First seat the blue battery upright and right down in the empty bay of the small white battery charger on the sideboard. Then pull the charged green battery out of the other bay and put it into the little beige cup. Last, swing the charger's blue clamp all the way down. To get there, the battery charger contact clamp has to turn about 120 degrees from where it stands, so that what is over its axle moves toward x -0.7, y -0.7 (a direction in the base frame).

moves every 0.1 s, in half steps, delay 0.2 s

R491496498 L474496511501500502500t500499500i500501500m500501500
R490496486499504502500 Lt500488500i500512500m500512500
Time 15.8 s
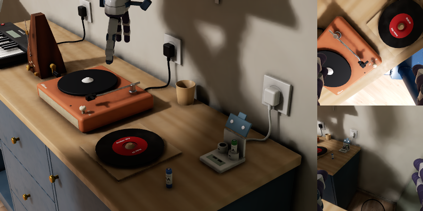C528 R487582331557524578582480446126t500425646i512574647m488574647e391512306 L466605531490599503485502401126t500575645i512426647m488426647e395529564

L472496510501498504500
L469498508503498503500t500489500i500511500m500511500
L471498514505496503500t500493499i500510499m500510499
L473500514505494503500t500494500i500511500m500511500
L475500513507494502500t500494500i500511500m500511500
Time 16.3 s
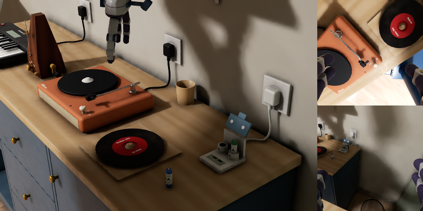C528 R487582330558525577581481445126t500425646i512574647m488574647e391512306 L467603531491599505487504401104t500562646i512440647m488440647e397520561

L477500508513492503500t500494500i500512500m500512500
L479502506519486503500t500493500i500512500m500512500
L480504503526482505500t500492500i500512500m500512500
L483506505529480507500t500492500i500512500m500512500
L485508504531480506500t500491500i500512500m500512500
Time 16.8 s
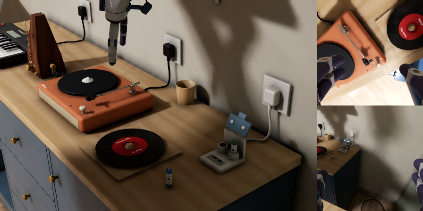C528 R486582330558525577581481445126t500425646i512574647m488574647e391512306 L466605531488598519496518402077t500552646i512458647m488458647e406505552

L489506505532480504500t500491500i500512500m500512500
L493504504533482499500t500491500i500512500m500512500
R491496496 L499500502533484493500t500489500i500512500m500512500
L502498501534488489500t500488500i500505500m500505500
L506496500533490485500t500488500i500505500m500505500
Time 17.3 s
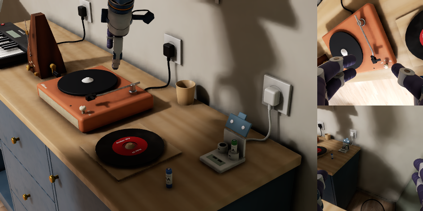C528 R487582330558525577581481445126t500425646i512574647m488574647e391512306 L466607531482588544512546412047t500539646i512474647m488474647e424492529

L508496500535490482500t500487500i500503500m500503500
L510496499535490482500t500496499i500504499m500504499
L512496497532494481500t500485495i500513496m500513496
L515496494532498479500t500494498i500504499m500504499
L516496491531500477500t500485496i500509497m500509497
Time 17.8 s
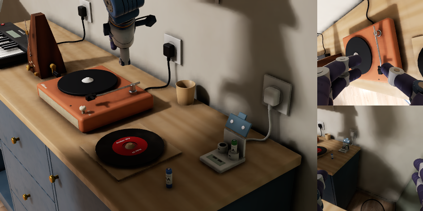C528 R487582330558525577581481445126t500425646i512574647m488574647e391512306 L470606530489575565526566429028t500525645i512480646m488480646e434490511

L516498490531500475500t500504502i500495502m500495502
L517498487530504473500t500504503i500494502m500494502
L521498484528506472500t500507503
L521500480525510470500
L522500475521514471500
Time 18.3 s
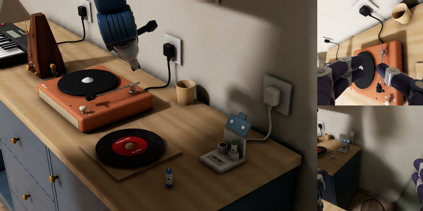C528 R487582330558525577581481445126t500425646i512574647m488574647e391512306 L477606527506553585542576450022t500520645i512482646m488482646e443497484

L523502471521516470500
L523504469519518470500
L524506467515522471500
L525508462511524470500
L524512458507526471500
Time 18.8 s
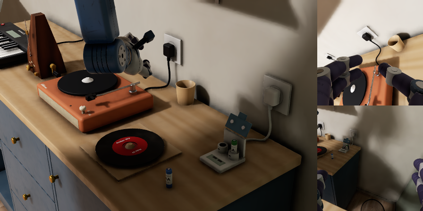C528 R487582330558525577581481445126t500425646i512574647m488574647e391512306 L484606519530532590555571456024t500521645i512480647m488480647e446507467

L523514456503528474500
L522514453500532477500
L522516451496532478500
L519520449492534479500
L517524448491534482500
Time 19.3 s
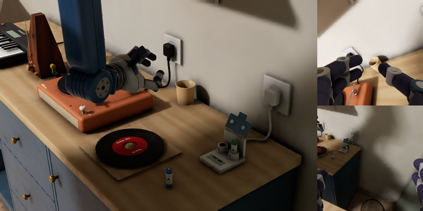C528 R487582330558525577581481445126t500425646i512574647m488574647e391512306 L492610507558520579557559443024t500521645i512480647m488480647e446517457

L513524447488534485500
L510526445484534488500
L508528444481534493500
L506528445480532495500
L504528445479532497500
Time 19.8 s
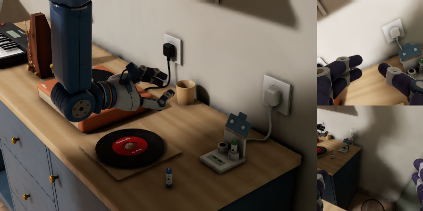C528 R487582330558525577581481445126t500425646i512574647m488574647e391512306 L497616494580519557545545423024t500521645i512480647m488480647e447523453

L501530444475532500500
L498532445474530503500
L494532446474530505500
L490530447473528507500
L488530447472526510500
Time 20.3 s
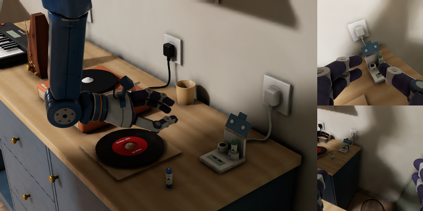C528 R487582330558525577581481445126t500425646i512574647m488574647e391512306 L499624478592527528521527406024t500521645i512480647m488480647e447527453

L486530450472524512500
L486528454476522511500
L488522464482518509500
L491514475488512508500
L494506487493506504500
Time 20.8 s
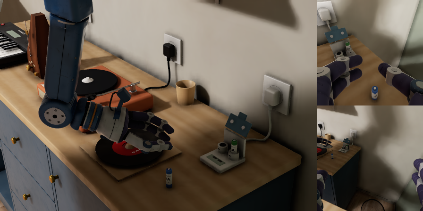C528 R487582330558525577581481445126t500425646i512574647m488574647e391512306 L496633464592538501499505400024t500521645i512480647m488480647e449530456

hold
L498500499498502501500
hold
L496498501
hold
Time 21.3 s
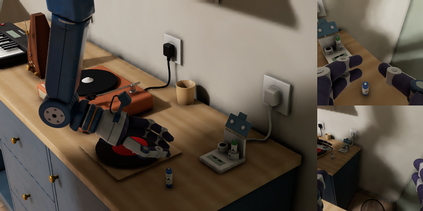C528 R487582330558525577581481445126t500425646i512574647m488574647e391512306 L496634462591541494494500400024t500521645i512480647m488480647e450530458

L494502502
L488510503
L483524505
L475540507501500502500
L475548509500500506500
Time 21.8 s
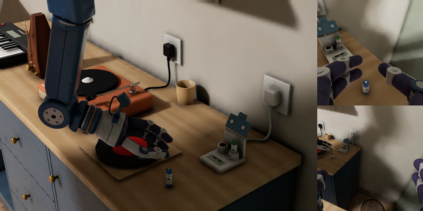C528 R487582330558525577581481445126t500425646i512574647m488574647e391512306 L494636462591541494494500400024t500521645i512480647m488480647e450533458

L477552508501500510500
L483544505501500510500
L486532504500500508500
L492516502500500506500
hold
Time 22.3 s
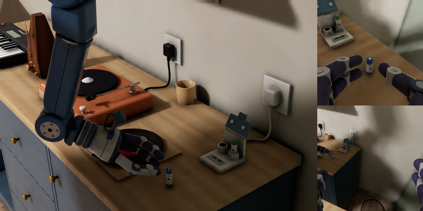C528 R487582330558525577581481445126t500425646i512574647m488574647e391512306 L490648464588547494494500400024t500521645i512480647m488480647e451541461

hold
L496500499
hold
hold
L502500499
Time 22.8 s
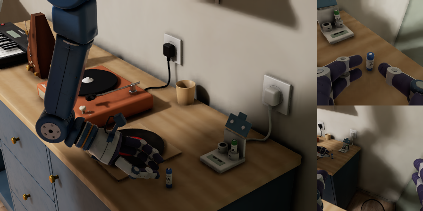C528 R487582330558525577581481445126t500425646i512574647m488574647e391512306 L490649464587549494494500400024t500521645i512480647m488480647e451542462

L506504498
L512508499
L518510497502498499500
L520510499
L518510497
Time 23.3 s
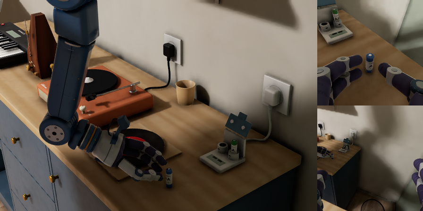C528 R487582330558525577581481445126t500425646i512574647m488574647e391512306 L492651463587548494494500400024t500521645i512480647m488480647e451542462

L512508499
L504504501
L501500502
hold
hold
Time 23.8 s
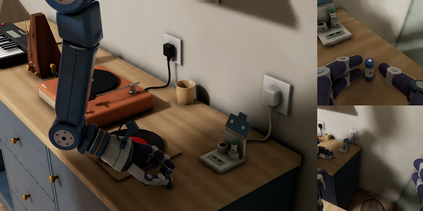C528 R487582330558525577581481445126t500425646i512574647m488574647e391512306 L497653463587549495494501400024t500521645i512480647m488480647e452544463

Lt500495500i500505500m500505500
hold
Lt500495500i500505500m500505500
Lt500495500i500505500m500505500
Lt500495500i500505500m500505500
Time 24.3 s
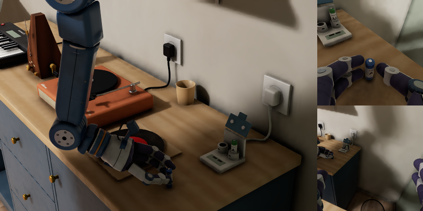C528 R487582330558525577581481445126t500425646i512574647m488574647e391512306 L497653463587549495494501400016t500517645i512484647m488484647e452544463

Lt500495500i500505500m500505500
Lt500500499i500501500m500505500
Lt500497499i500503499m500502499
Lt500494498i500505498m500504498
Lt500490496i500507497m500505497
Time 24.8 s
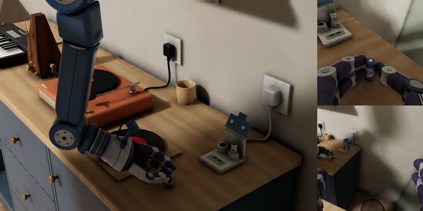C528 R487582330558525577581481445126t500425646i512574647m488574647e391512306 L497653463587549495494501400010t500515646i512487647m488488647e452544463

Lt500490496i500507497m500506497
Li500508497
Lm500506498
hold
hold
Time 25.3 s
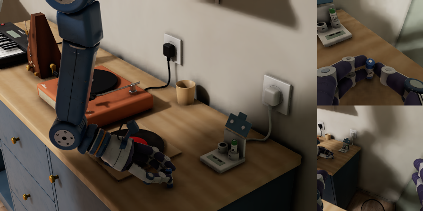C528 R487582330558525577581481445126t500425646i512574647m488574647e391512306 L497653463587549495494501400007t500513645i512488647m488489646e452544463

hold
hold
L496498499
L494498500
hold
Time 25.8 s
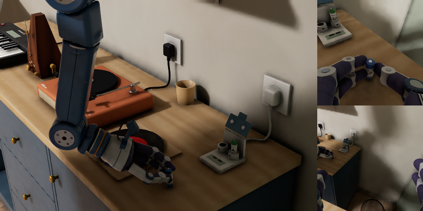C528 R487582330558525577581481445126t500425646i512574647m488574647e391512306 L497653463587549495494501400007t500513645i512488647m488489646e452544463

hold
L496496501
L496490501
L496482501
L499472502500498500500
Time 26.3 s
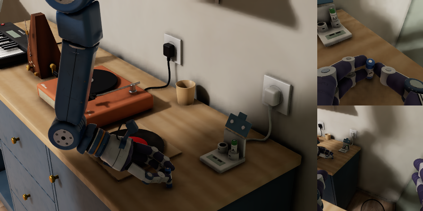C528 R487582330558525577581481445126t500425646i512574647m488574647e391512306 L496652463587549495494501400007t500513645i512488647m488489646e452543463

L503464505500494500500
L511462511498488501500
L520468520499480502500
L531476529501470502500
L536486534501464502500
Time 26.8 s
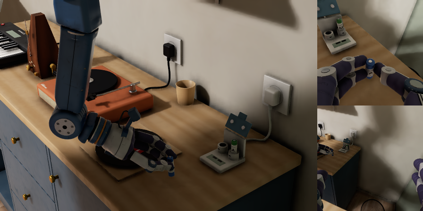C528 R487582330558525577581481445126t500425646i512574647m488574647e391512306 L498645465587549500500500400007t500513645i512488647m488489646e451537461

L538490535499460502500
L538490535499460502500
L539490537499462502500
L540492539499460502500
L540490539501460504500
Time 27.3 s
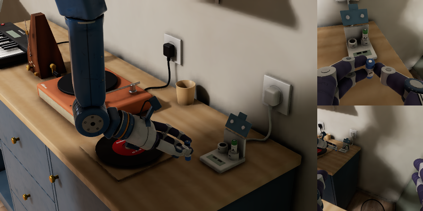C528 R487582330558525577581481445126t500425646i512574647m488574647e391512306 L509642474581551528532499405007t500513645i512488647m488489646e450531458

L539490537501462504500
L538492535499466502500
L537494536499468502500
L532500535501476502500
L530504533501486502500
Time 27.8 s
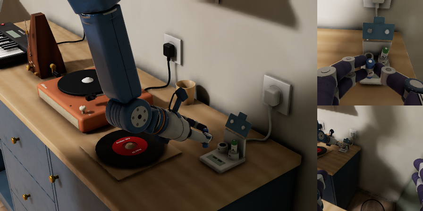C528 R487582330558525577581481445126t500425646i512574647m488574647e391512306 L521641486565554554564500423007t500513645i512488647m488489646e451532461

L526506528500494500500
L523506523
L513506517
L505502511
L500498506
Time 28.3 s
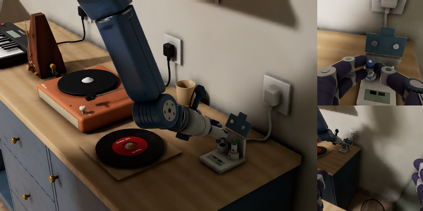C528 R487582330558525577581481445126t500425646i512574647m488574647e391512306 L529643492561554558569501428007t500513645i512488647m488489646e453537467

hold
hold
hold
L494498502
L496500501
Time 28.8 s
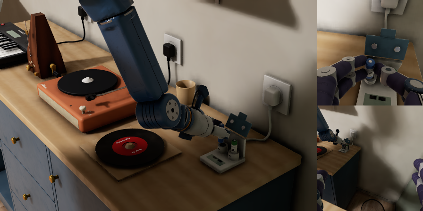C528 R487582330558525577581481445126t500425646i512574647m488574647e391512306 L529643493561554558569501427007t500513645i512488647m488489646e453538467

L496502501
L497504503
L497506503
L497508503
L495508503
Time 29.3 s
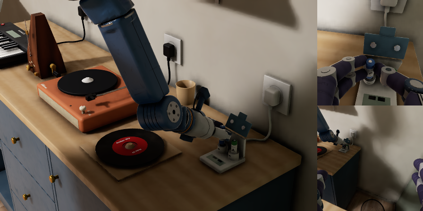C528 R487582330558525577581481445126t500425646i512574647m488574647e391512306 L530644493561554558569501427007t500513645i512488647m488489646e453539467

L492506502
L492506502
L492506502
hold
hold
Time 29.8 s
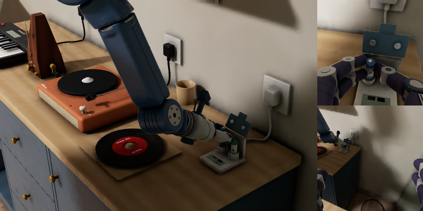C528 R486582330558525577581481445126t500425646i512574647m488574647e391512306 L531646493561554558569501427007t500512645i512488647m488489646e453542468

L493500504
L493496504t500492497i500509496
L493494504
L493490504
hold
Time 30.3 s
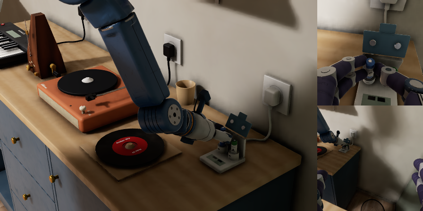C528 R487582330558525577581481445126t500425646i512574647m488574647e391512306 L531646493561554558569501427007t500513645i512488647m488489646e453541468

hold
hold
hold
hold
hold
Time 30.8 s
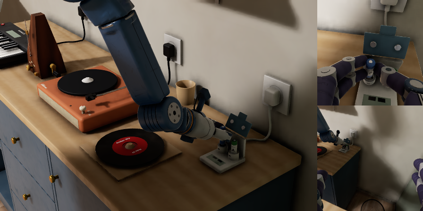C528 R487582330558525577581481445126t500425646i512574647m488574647e391512306 L530645493561554558569501427007t500513645i512488646m488489646e453540468

hold
L495496503
hold
hold
hold
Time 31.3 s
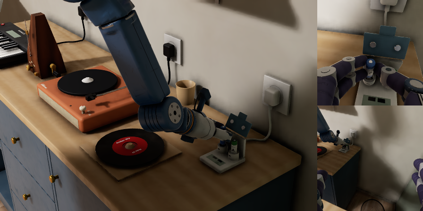C528 R487582330558525577581481445126t500425646i512574647m488574647e391512306 L531645493561554558569501427007t500513645i512488646m488489646e453540468

L492496502498498501500
L492496502494498502500
L493496504492500502500
L493498504492500502500
L495502503494500502500
L492506502
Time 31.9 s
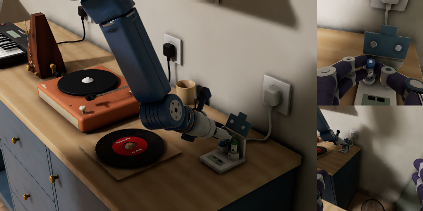C528 R487582330558525577581481445126t500425646i512574647m488574647e391512306 L531645493560557556569499428007t500513645i512488646m488489646e453539469

L492504502
L492502502
hold
Li500507498
hold
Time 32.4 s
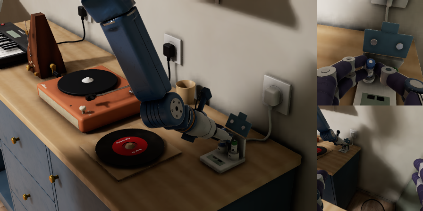C528 R487582330558525577581481445126t500425646i512574647m488574647e391512306 L531646493560559555569498428007t500513645i512488646m488489646e453540469

hold
L493502504t500487494i500511495m500509496
L493506504t500483492i500515494m500512495
L492510502t500482492m500513495
L492514502t500483492
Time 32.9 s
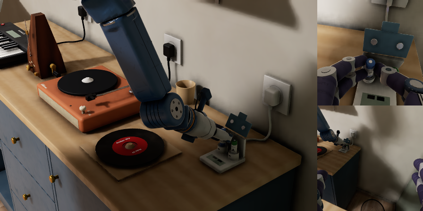C528 R486582330558525577581481445126t500425646i512574647m488574647e391512306 L531647493560559555569497428007t500513645i512488647m488489646e453540469

L493516504
L493516504
hold
L493506504
L493500504
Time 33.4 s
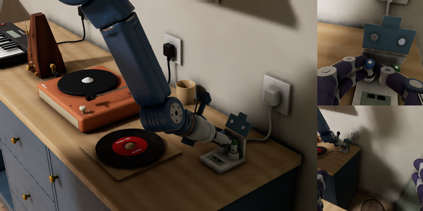C528 R486582330558525577581481445126t500425646i512574647m488574647e391512306 L531649493560558555569497428005t500511645i512489646m488490646e453543469

L493496504
hold
hold
hold
Lt500492497i500508497m500507498
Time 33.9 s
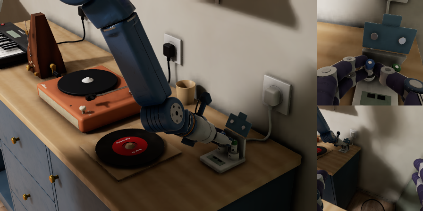C528 R487582330558525577581481445126t500425646i512574647m488574647e391512306 L531649493560559555569498428005t500512645i512489647m488490646e453542469

Lt500499500i500501500m500501500
Lt500502500i500498500m500498500
Lt500504500i500496500m500496500
Li500496499m500496499
L493496504m500497500
Li500498500m500497500
Lt500501500
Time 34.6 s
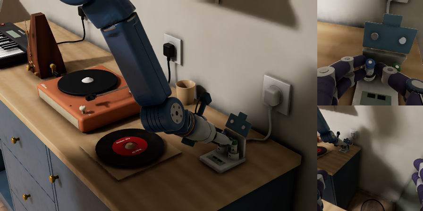C528 R487582330558525577581481445126t500425646i512574647m488574647e391512306 L531649493559559555569498428012t500515645i512485647m488487646e453542469

Lt500501500
L489492499t500502500m500499500
L484486496
L481480491
L478476489
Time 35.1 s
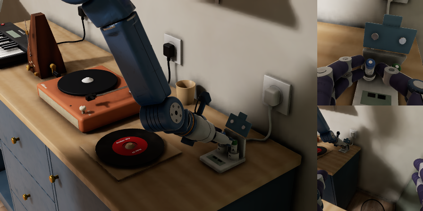C528 R487582330558525577581481445126t500425646i512574647m488574647e391512306 L530648493560559555569498428017t500517645i512483647m488484646e453542469

L478470489
L481472491
L486478495
L489488499
L492494502
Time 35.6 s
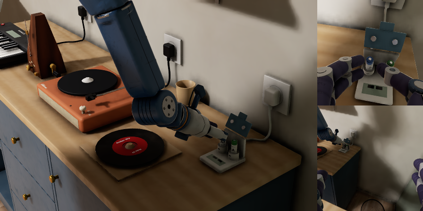C528 R487582330558525577581481445126t500425646i512574647m488574647e391512306 L527642489560559555569497428018t500518645i512483647m488483646e452534466

hold
hold
L499494502503504497500
L504490501505506497500
L513486503507510496500
L520484505509514494500
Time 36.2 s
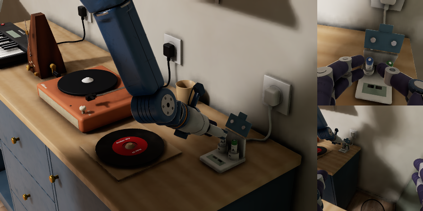C528 R487582330558525577581481445126t500425646i512574647m488574647e391512306 L527641489561557555568498426018t500518645i512483647m488483646e452533466

L521490509509512494500
L516498512507508496500
L509506510
L502510506
L497512503
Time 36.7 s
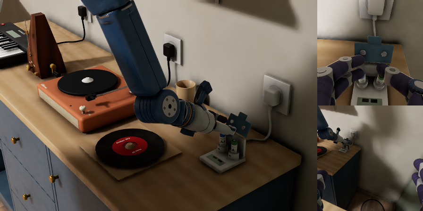C528 R487582330558525577581481445126t500425646i512574647m488574647e391512306 L533640491568551552561501421018t500518645i512483647m488483646e453536468

L494516502
L492518502m500499501
L493516504
Lm500497502
L490508503
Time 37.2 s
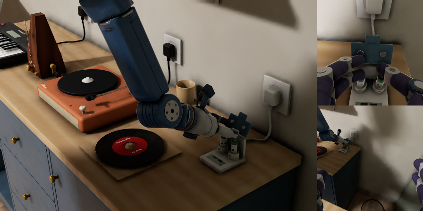C528 R486582330558525577581481445126t500425646i512574647m488574647e391512306 L534642491568551553561501421017t500518645i512483647m488485645e453539468

L490502503m500496502
L492496502
L492490500m500496502
L489484497496502501500m500496502
L484486488493506504500m500499500
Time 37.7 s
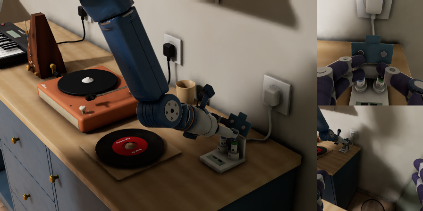C528 R487582330558525577581481445126t500425646i512574647m488574647e391512306 L534642491568551552561501420017t500518645i512483647m488484646e453538468

L479494477491512506500m500501499
L475504469489516507500m500502499
L477508467489516507500
L479508475491512506500
L483506482493508504500
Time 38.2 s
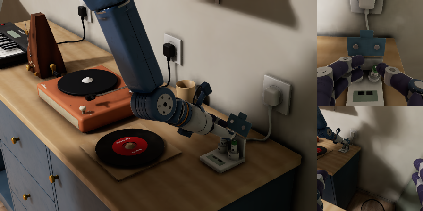C528 R487582330558525577581481445126t500425646i512574647m488574647e391512306 L531641485570558542553497415018t500518645i512483647m488482647e453532467

hold
hold
hold
L497500505t500499500
L502500508
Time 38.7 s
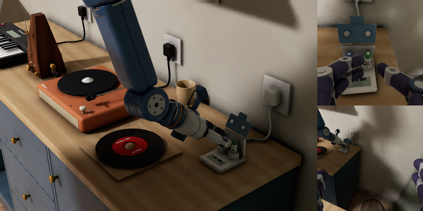C528 R487582330558525577581481445126t500425646i512574647m488574647e391512306 L529642481571561536549495413018t500518645i512483647m488483647e452531467

L508504512
L513506517500502500500
L516510522
L516512522
L509514518
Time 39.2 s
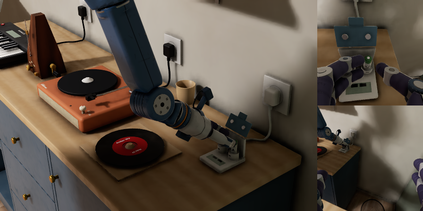C528 R487582330558525577581481445126t500425646i512574647m488574647e391512306 L533644483571561535548495412017t500517645i512483647m488483647e453533469

L504514514
L498514507
L495512505
L493512504
L493512504
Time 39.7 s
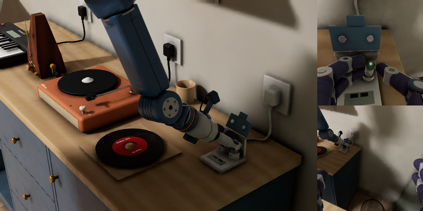C528 R486582330558525577581481445126t500425646i512574647m488574647e391512306 L536648486571561535548495412017t500517645i512484646m488483647e454538472

Lt500496501i500503501m500506500
L491510505t500496500i500503501
Lt500495500i500498501m500506500
Lm500506500
Lt500499499m500506499
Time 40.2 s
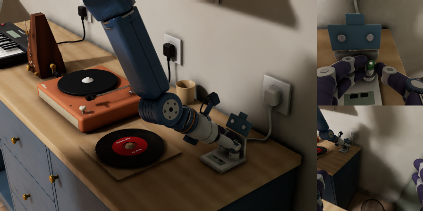C528 R486582330558525577581481445126t500425646i512574647m488574647e391512306 L536648486571561536548495412009t500515646i512488646m488488647e454540472

Lt500496498i500503499m500504498
Lt500488495i500509497m500509496
Lt500481491i500514495m500514493
Lt500479490i500515494m500515493
Lt500480490
Li500514494
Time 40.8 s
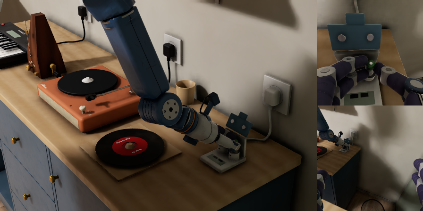C528 R486582330558525577581481445126t500425646i512574647m488574647e391512306 L536648486571561536548496412006t500513645i512489646m488491646e454540472

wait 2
L493508504495500497500
L491508505490500494500
L491506505485502490500
L493506506477502485500
L493504506473504483500
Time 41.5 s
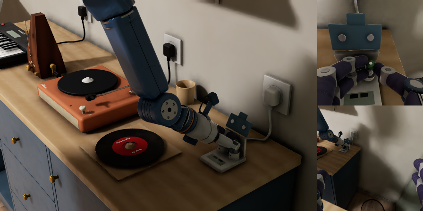C528 R486582330558525577581480445126t500425646i512574647m488574647e391512306 L536648486572560534548493412005t500512645i512489646m488491646e454539473

L493504504470508481500
L493506504471512483500
L492506502474514486500i500512495m500517492
L492508502481514491500
L494510500488512495500t500485493i500508496m500514494
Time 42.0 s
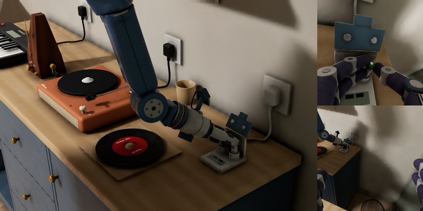C528 R486582330558525577581480445126t500425646i512574647m488574647e391512306 L536647486582555519540470413006t500512645i512491646m488488647e455538479

Lt500495498i500502499m500505499
Lt500501500i500498500m500499500
Lt500501500i500497500m500498500
Lt500500499
hold
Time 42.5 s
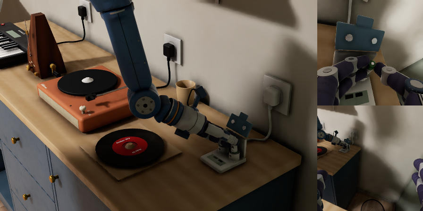C528 R486582330558525577581480445126t500425646i512574647m488574647e391512306 L535646486585552509532463413008t500515646i512491646m488488647e455538483

Lt500501499i500494500m500496500
L496510501t500501499m500496500
L496506501t500501499i500492501m500496500
L494500502498500501500i500491502m500498500
L495494503501500502500i500491503
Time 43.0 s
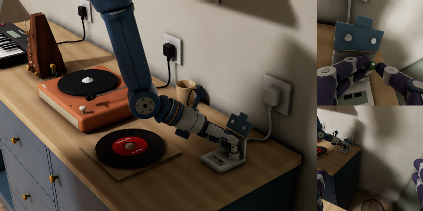C528 R486582330558525577581480445126t500425646i512574647m488574647e391512306 L535646486585552508532462413012t500517645i512491644m488485647e455538484

L495494503509500502500i500491502
L495496503517498502500i500492502m500501500
L494500502526498503500i500496501
L496502499528498503500i500502500
L496502499523498502500i500505499
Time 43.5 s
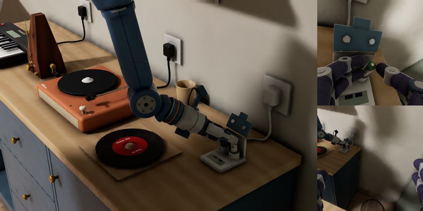C528 R487582330558525577581481445126t500425646i512574647m488574647e391512306 L535646487584553513533471410018t500518645i512481646m488484647e455537481

L496500501515498502500i500504499m500499500
Lt500500501i500502500
hold
L495498503
hold
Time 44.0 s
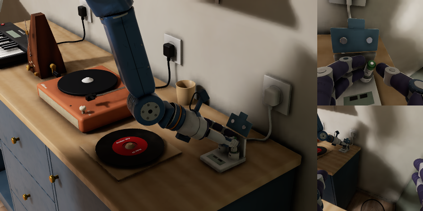C528 R487582330558525577581481445126t500425646i512574647m488574647e391512306 L535646486583552522534485407016t500518645i512485646m488484646e455538477

L495498503502500499500
L497500505502502499500
L499502504502506499500
L500506506499508498500
L500508506499508498500
L499508504
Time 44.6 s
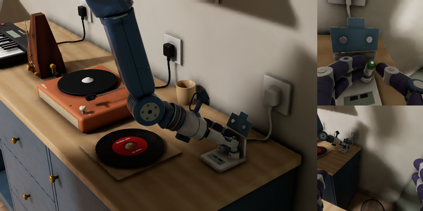C528 R487582330558525577581481445126t500425646i512574647m488574647e391512306 L535647486583552521532485406016t500518646i512485646m488483646e455539478

L499510502i500499500
L499510502m500499501
Lt500495500i500503501m500504501
Li500503501
Lt500495500i500503501m500505500
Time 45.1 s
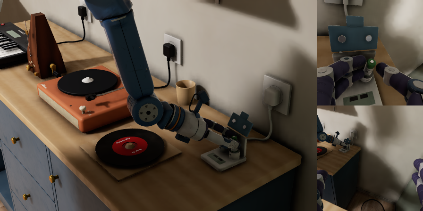C528 R486582330558525577581481445126t500425646i512574647m488574647e391512306 L535647487584551518529486405015t500517646i512486646m488484646e455540479

Lt500499500i500504500m500506500
Lt500496498i500502499m500503498
Lt500490496i500505498m500506497
Lt500485493i500508496m500509495
Lt500485493m500510496
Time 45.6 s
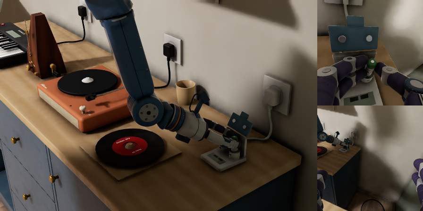C528 R486582330558525577581480445126t500425646i512574647m488574647e391512306 L536648487584551518529485405008t500514646i512489646m488489646e455541480

L497508503498500501500i500509496
L497508503493500498500
L494508502485500492500t500486494
L495506503478500487500
L495506503473500483500
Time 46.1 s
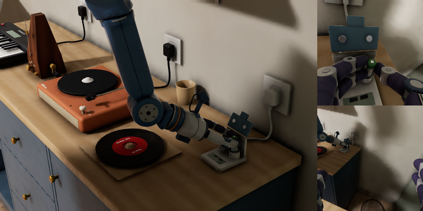C528 R486582330558525577581481445126t500425646i512574647m488574647e391512306 L536647487585550517529483406006t500513645i512490646m488489646e455541480

L495504503468500482500
L497504503468502480500
L499504502467502478500
L497502503468500480500
L497500503473500484500
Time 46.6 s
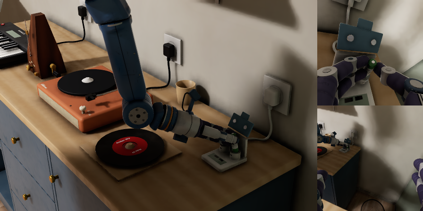C528 R486582330558525577581480445126t500425646i512574647m488574647e391512306 L535646487592538507524459412006t500513645i512491646m488488646e455544484

L495498503480500489500
L495492503488500493500
L497490503
L497488503
L496490501t500491496i500507497m500505498
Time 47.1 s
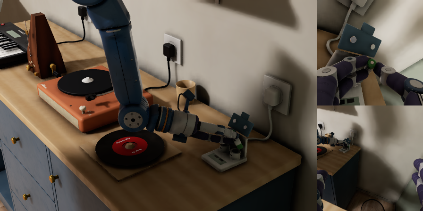C528 R487582330558525577581481445126t500425646i512574647m488574647e391512306 L535644488596529501519443420005t500512645i512489646m488490646e455547487

Li500508497
hold
hold
L496492501
L494484500
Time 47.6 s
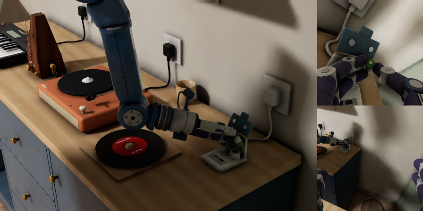C528 R487582330558525577581481445126t500425646i512574647m488574647e391512306 L535643488596529501518442421006t500512645i512488646m488490646e455546487

L489468497
L482456496
L474452505503498503500
L466456521506496509500
L462468552511494518500i500510496
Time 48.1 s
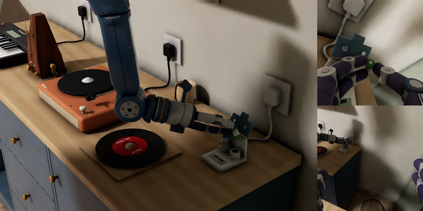C528 R487582330558525577581481445126t500425646i512574647m488574647e391512306 L533636487596529501519442421006t500512645i512488646m488490646e455540488

L459480579516490522500t500490496i500511496m500507498
L456488597519488526500t500488495i500512495m500508497
L455492603520486530500t500490496i500511496m500507498
L454492606521486532500t500489495i500512495m500507497
L456492605521486532500t500488495m500508497
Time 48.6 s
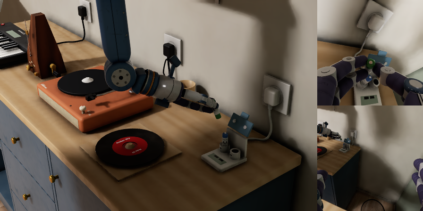C528 R487582330558525577581481445126t500425646i512574647m488574647e391512306 L523630504588545513534458416005t500511645i512488646m488490646e453525500

L457494601520486530500
L458496598520486528500
L460494596520488528500
L460494591519488524500
L460498590516490521500
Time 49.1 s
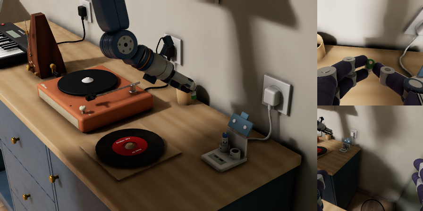C528 R487582330558525577581481445126t500425646i512574647m488574647e391512306 L511630532569564533553486416005t500511645i512488646m488490646e441516526

L460502583512492515500
L464504574t500490496i500511495m500506497
L465508563505498505500t500492497i500510496m500505498
L471506547
L480500532
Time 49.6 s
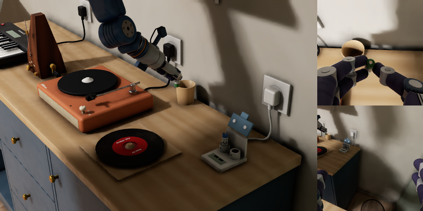C528 R487582330558525577581481445126t500425646i512574647m488574647e391512306 L504631550560568542558499418005t500512645i512488646m488490646e432518539

L486496518
L490496511500498500500
L491496506
hold
hold
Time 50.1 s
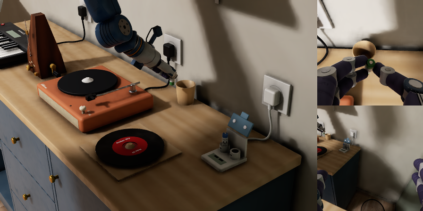C528 R487582330558525577581481445126t500425646i512574647m488574647e391512306 L501633555559568543558500419006t500512645i512488646m488490646e426521545

hold
L491494506
hold
L492494508
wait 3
L497494511
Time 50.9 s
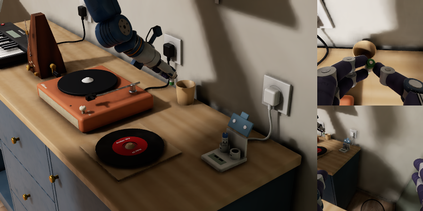C528 R487582330558525577581481445126t500425646i512574647m488574647e391512306 L501632555559568543558500419006t500512645i512488646m488490646e426521545

L504494515
L517496524
L528496534
L535498538
L533504539
L525512531t500491496i500511495
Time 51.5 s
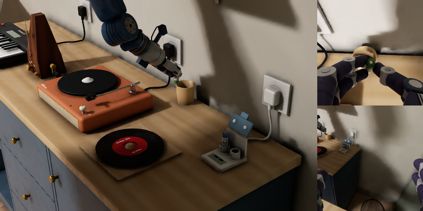C528 R487582330558525577581481445126t500425646i512574647m488574647e391512306 L507633560559568543559500419006t500512645i512488646m488490646e430521542

L516522522t500490496i500512495m500506498
L506528513t500491496i500511495m500505498
L498532507t500492497i500510496m500504499
L491528506
L491520506
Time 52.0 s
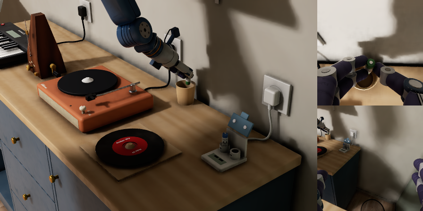C528 R487582330558525577581481445126t500425646i512574647m488574647e391512306 L513639565559568543558500419005t500512645i512489646m488490646e437527536

L491510506m500504498
L493504504t500494498i500508497m500503499
Lt500498499i500503499m500501500
Lt500501500i500499500m500499500
L493496506t500503500i500497500m500497500
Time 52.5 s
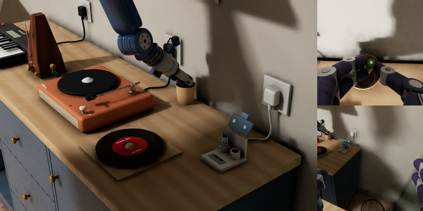C528 R487582330558525577581481445126t500425646i512574647m488574647e391512306 L513644565559568543558500419006t500512645i512489646m488490646e439530534

Lt500505500i500495500m500494500
Lm500495500
Li500498500m500495500
hold
hold
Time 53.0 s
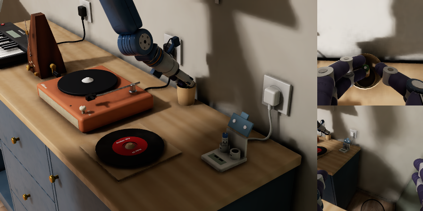C528 R487582330558525577581481445126t500425646i512574647m488574647e391512306 L513644565559568543558500419014t500517646i512484647m488486647e439530534

hold
hold
hold
hold
hold
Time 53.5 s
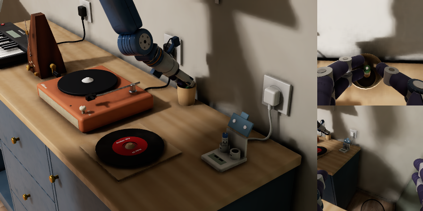C528 R487582330558525577581481445126t500425646i512574647m488574647e391512306 L513644565559568543558500419017t500517646i512484647m488484646e439530534

L493488506
L493478506t500501500
L493464504
L494452502500502500500t500495500i500505500m500504500
L499446490500506500500
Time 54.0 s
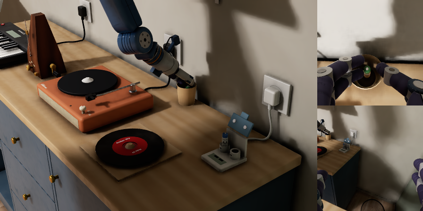C528 R487582330558525577581481445126t500425646i512574647m488574647e391512306 L513641565559568543558500419018t500518646i512484647m488483646e437527536

L507448473502510499500t500495500i500505500m500505500
L516458450502514499500t500495500i500505500m500505500
L524468429501520498500t500495500i500505500m500505500
L528476418501526498500t500495500i500505500m500505500
L530480413501528498500t500495500i500505500m500505500
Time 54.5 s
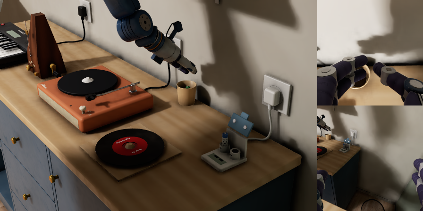C528 R486582330558525577581481445126t500425646i512574647m488574647e391512306 L517630556563568537551500414006t500512646i512489647m488488647e435519536

L532480411501528498500t500496500i500504500m500505500
L531482409501528498500t500498499i500502499m500501499
L531480409501528498500t500493497i500505498m500505498
L534480410499528498500t500489495i500509496m500508497
L534480410499526496500t500486493i500511495m500510496
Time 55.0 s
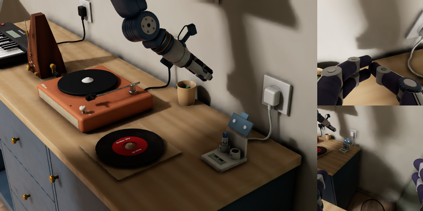C528 R487582330558525577581481445126t500425646i512574647m488574647e391512306 L526626534571566523531500405000t500506646i512495647m488494647e440515526

L532484411499524496500t500494497i500506498m500505498
L529488416499520498500t500499500i500501500m500501500
L529492422499514498500m500501500
L525496433m500501500
L518500445500502500500t500498499m500501499
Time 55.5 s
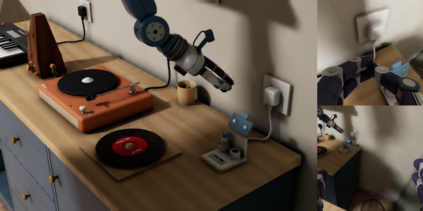C528 R487582330558525577581481445126t500425646i512574647m488574647e391512306 L536622507576565506508500400000t500504645i512496646m488496646e448512506

L512500461500502500500
L506500476
L500498492i500502499m500501500
hold
hold
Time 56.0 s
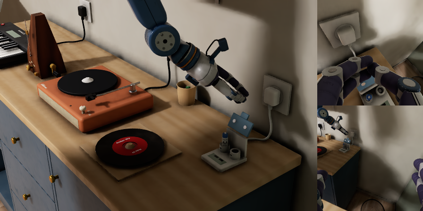C528 R487582330558525577581481445126t500425646i512574647m488574647e391512306 L541623496576565505506500400000t500504645i512496647m488495646e450514497

hold
hold
L497498505
hold
hold
hold
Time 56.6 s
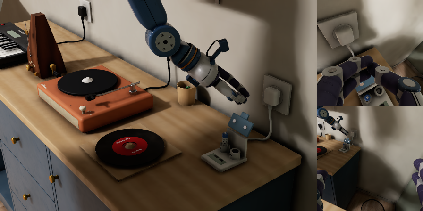C528 R487582330558525577581481445126t500425646i512574647m488574647e391512306 L541623495576564504506500400000t500504645i512496646m488495646e450514497

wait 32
L502500508
L509504512
L521510517
L528516519
L526522518
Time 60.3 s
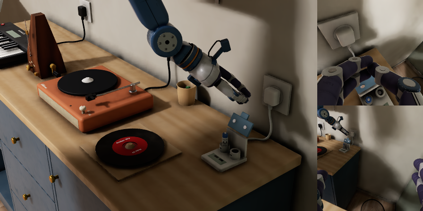C528 R487582330558525577581481445126t500425646i512574647m488574647e391512306 L543623496576565504506500400000t500504645i512496646m488495646e451515497

L516526514
L503526505
L491522498
L479510491
L469498486
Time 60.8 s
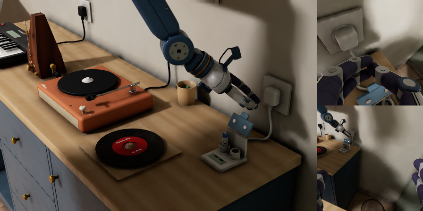C528 R487582330558525577581481445126t500425646i512574647m488574647e391512306 L549630500576565504506500400000t500504645i512496646m488495646e453524497

L466490482
L462492481
L464496481
L463504479
L464508481
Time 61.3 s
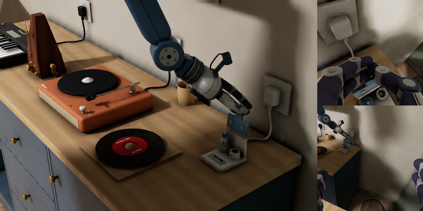C528 R487582330558525577581481445126t500425646i512574647m488574647e391512306 L542630495576564505506500400000t500504645i512496646m488495646e453521495

L466512482
L469518484
L472524487
L477524492
L483524492
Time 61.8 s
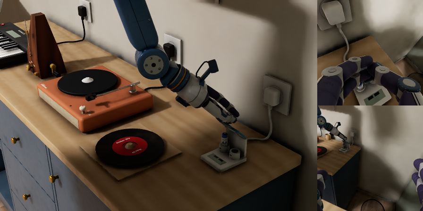C528 R487582330558525577581481445126t500425646i512574647m488574647e391512306 L534633490576564505506500400000t500504645i512496646m488495646e453520491

L488522495
L491520498
L492518502
L492522502
L494524502
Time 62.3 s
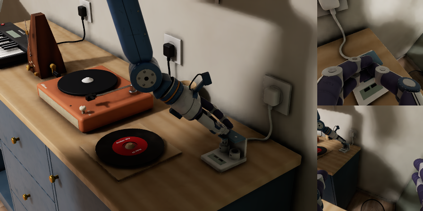C528 R486582330558525577581481445126t500425646i512574647m488574647e391512306 L531639487577564505506500400000t500504645i512496646m488495646e454525488

L494524502
Li500503499m500502500
L492520502
L492512502
L492504502
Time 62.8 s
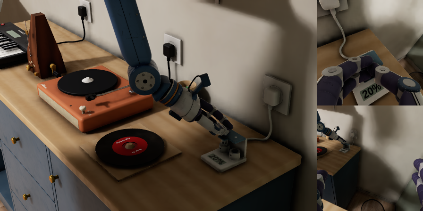C528 R486581330558525577581480445126t500425646i512574647m488574647e391512306 L531640488578563505506500400000t500504645i512496646m488495645e454526488

L492494502
L492486502i500502499
L497482503
L497484503
L497490503
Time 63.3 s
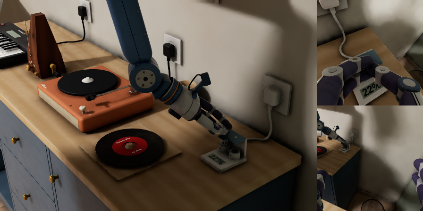C528 R487582330558525577581481445126t500425646i512574647m488574647e391512306 L531639487576564505506500400000t500504645i512496647m488495646e454524488

L497494503
hold
hold
hold
hold
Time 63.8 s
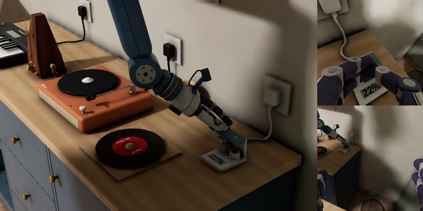C528 R487582330558525577581481445126t500425646i512574647m488574647e391512306 L531637487576565505506500400000t500504645i512496646m488495646e453522489

hold
hold
hold
hold
hold
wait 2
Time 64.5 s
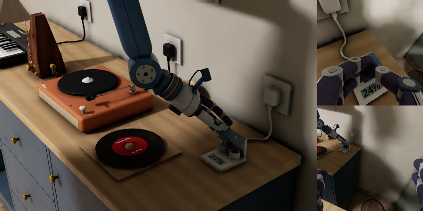C528 R487582330558525577581481445126t500425646i512574647m488574647e391512306 L531637487576565505506500400000t500504645i512496646m488495646e453522489

hold
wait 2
L490492501t500499500i500501500m500500499
L484484500t500507500i500493500m500493500
L473470501t500517501i500483501m500484501
L463458502t500521500i500481500m500480501
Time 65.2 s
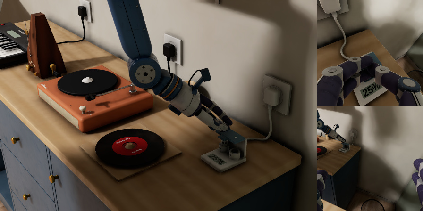C528 R487582330558525577581481445126t500425646i512574647m488574647e391512306 L530636487576565505506500400000t500504645i512496647m488495646e453521489

L454446500i500484500
L450442499
L448440500i500495500
L448440500
L452444500
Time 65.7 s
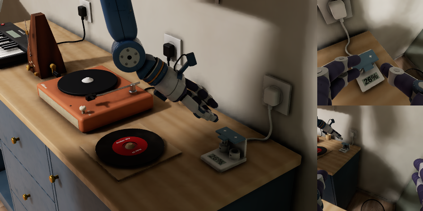C528 R487582330558525577581481445126t500425646i512574647m488574647e391512306 L520624487576564504506500400033t500526645i512476647m488475647e448506492

L459454501
L469466502
L480480501
L490490501
hold
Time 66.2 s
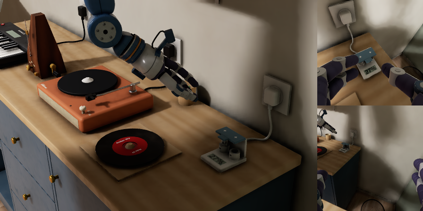C528 R487582330558525577581481445126t500425646i512574647m488574647e391512306 L511613486576564505506500400034t500526645i512475647m488475647e442496495

L497498503
hold
hold
hold
hold
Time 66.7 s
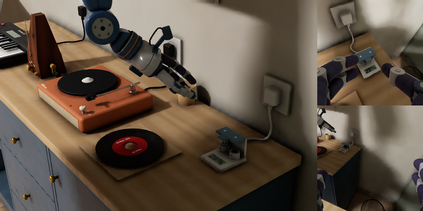C528 R487582330558525577581481445126t500425646i512574647m488574647e391512306 L510612486576564505506500400034t500526645i512475647m488474647e441495495

hold
hold
hold
hold
hold
hold
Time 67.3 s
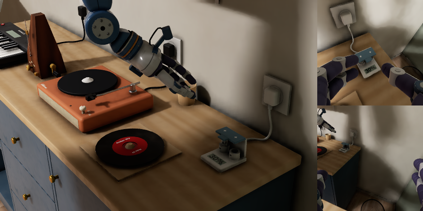C528 R487582330558525577581481445126t500425646i512574647m488574647e391512306 L510612486576565505506500400034t500526645i512475647m488474647e441495495

hold
hold
hold
hold
hold
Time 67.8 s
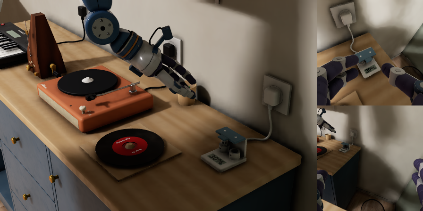C528 R487582330558525577581481445126t500425646i512574647m488574647e391512306 L510612486576565505506500400034t500526645i512475647m488474647e441495495

done
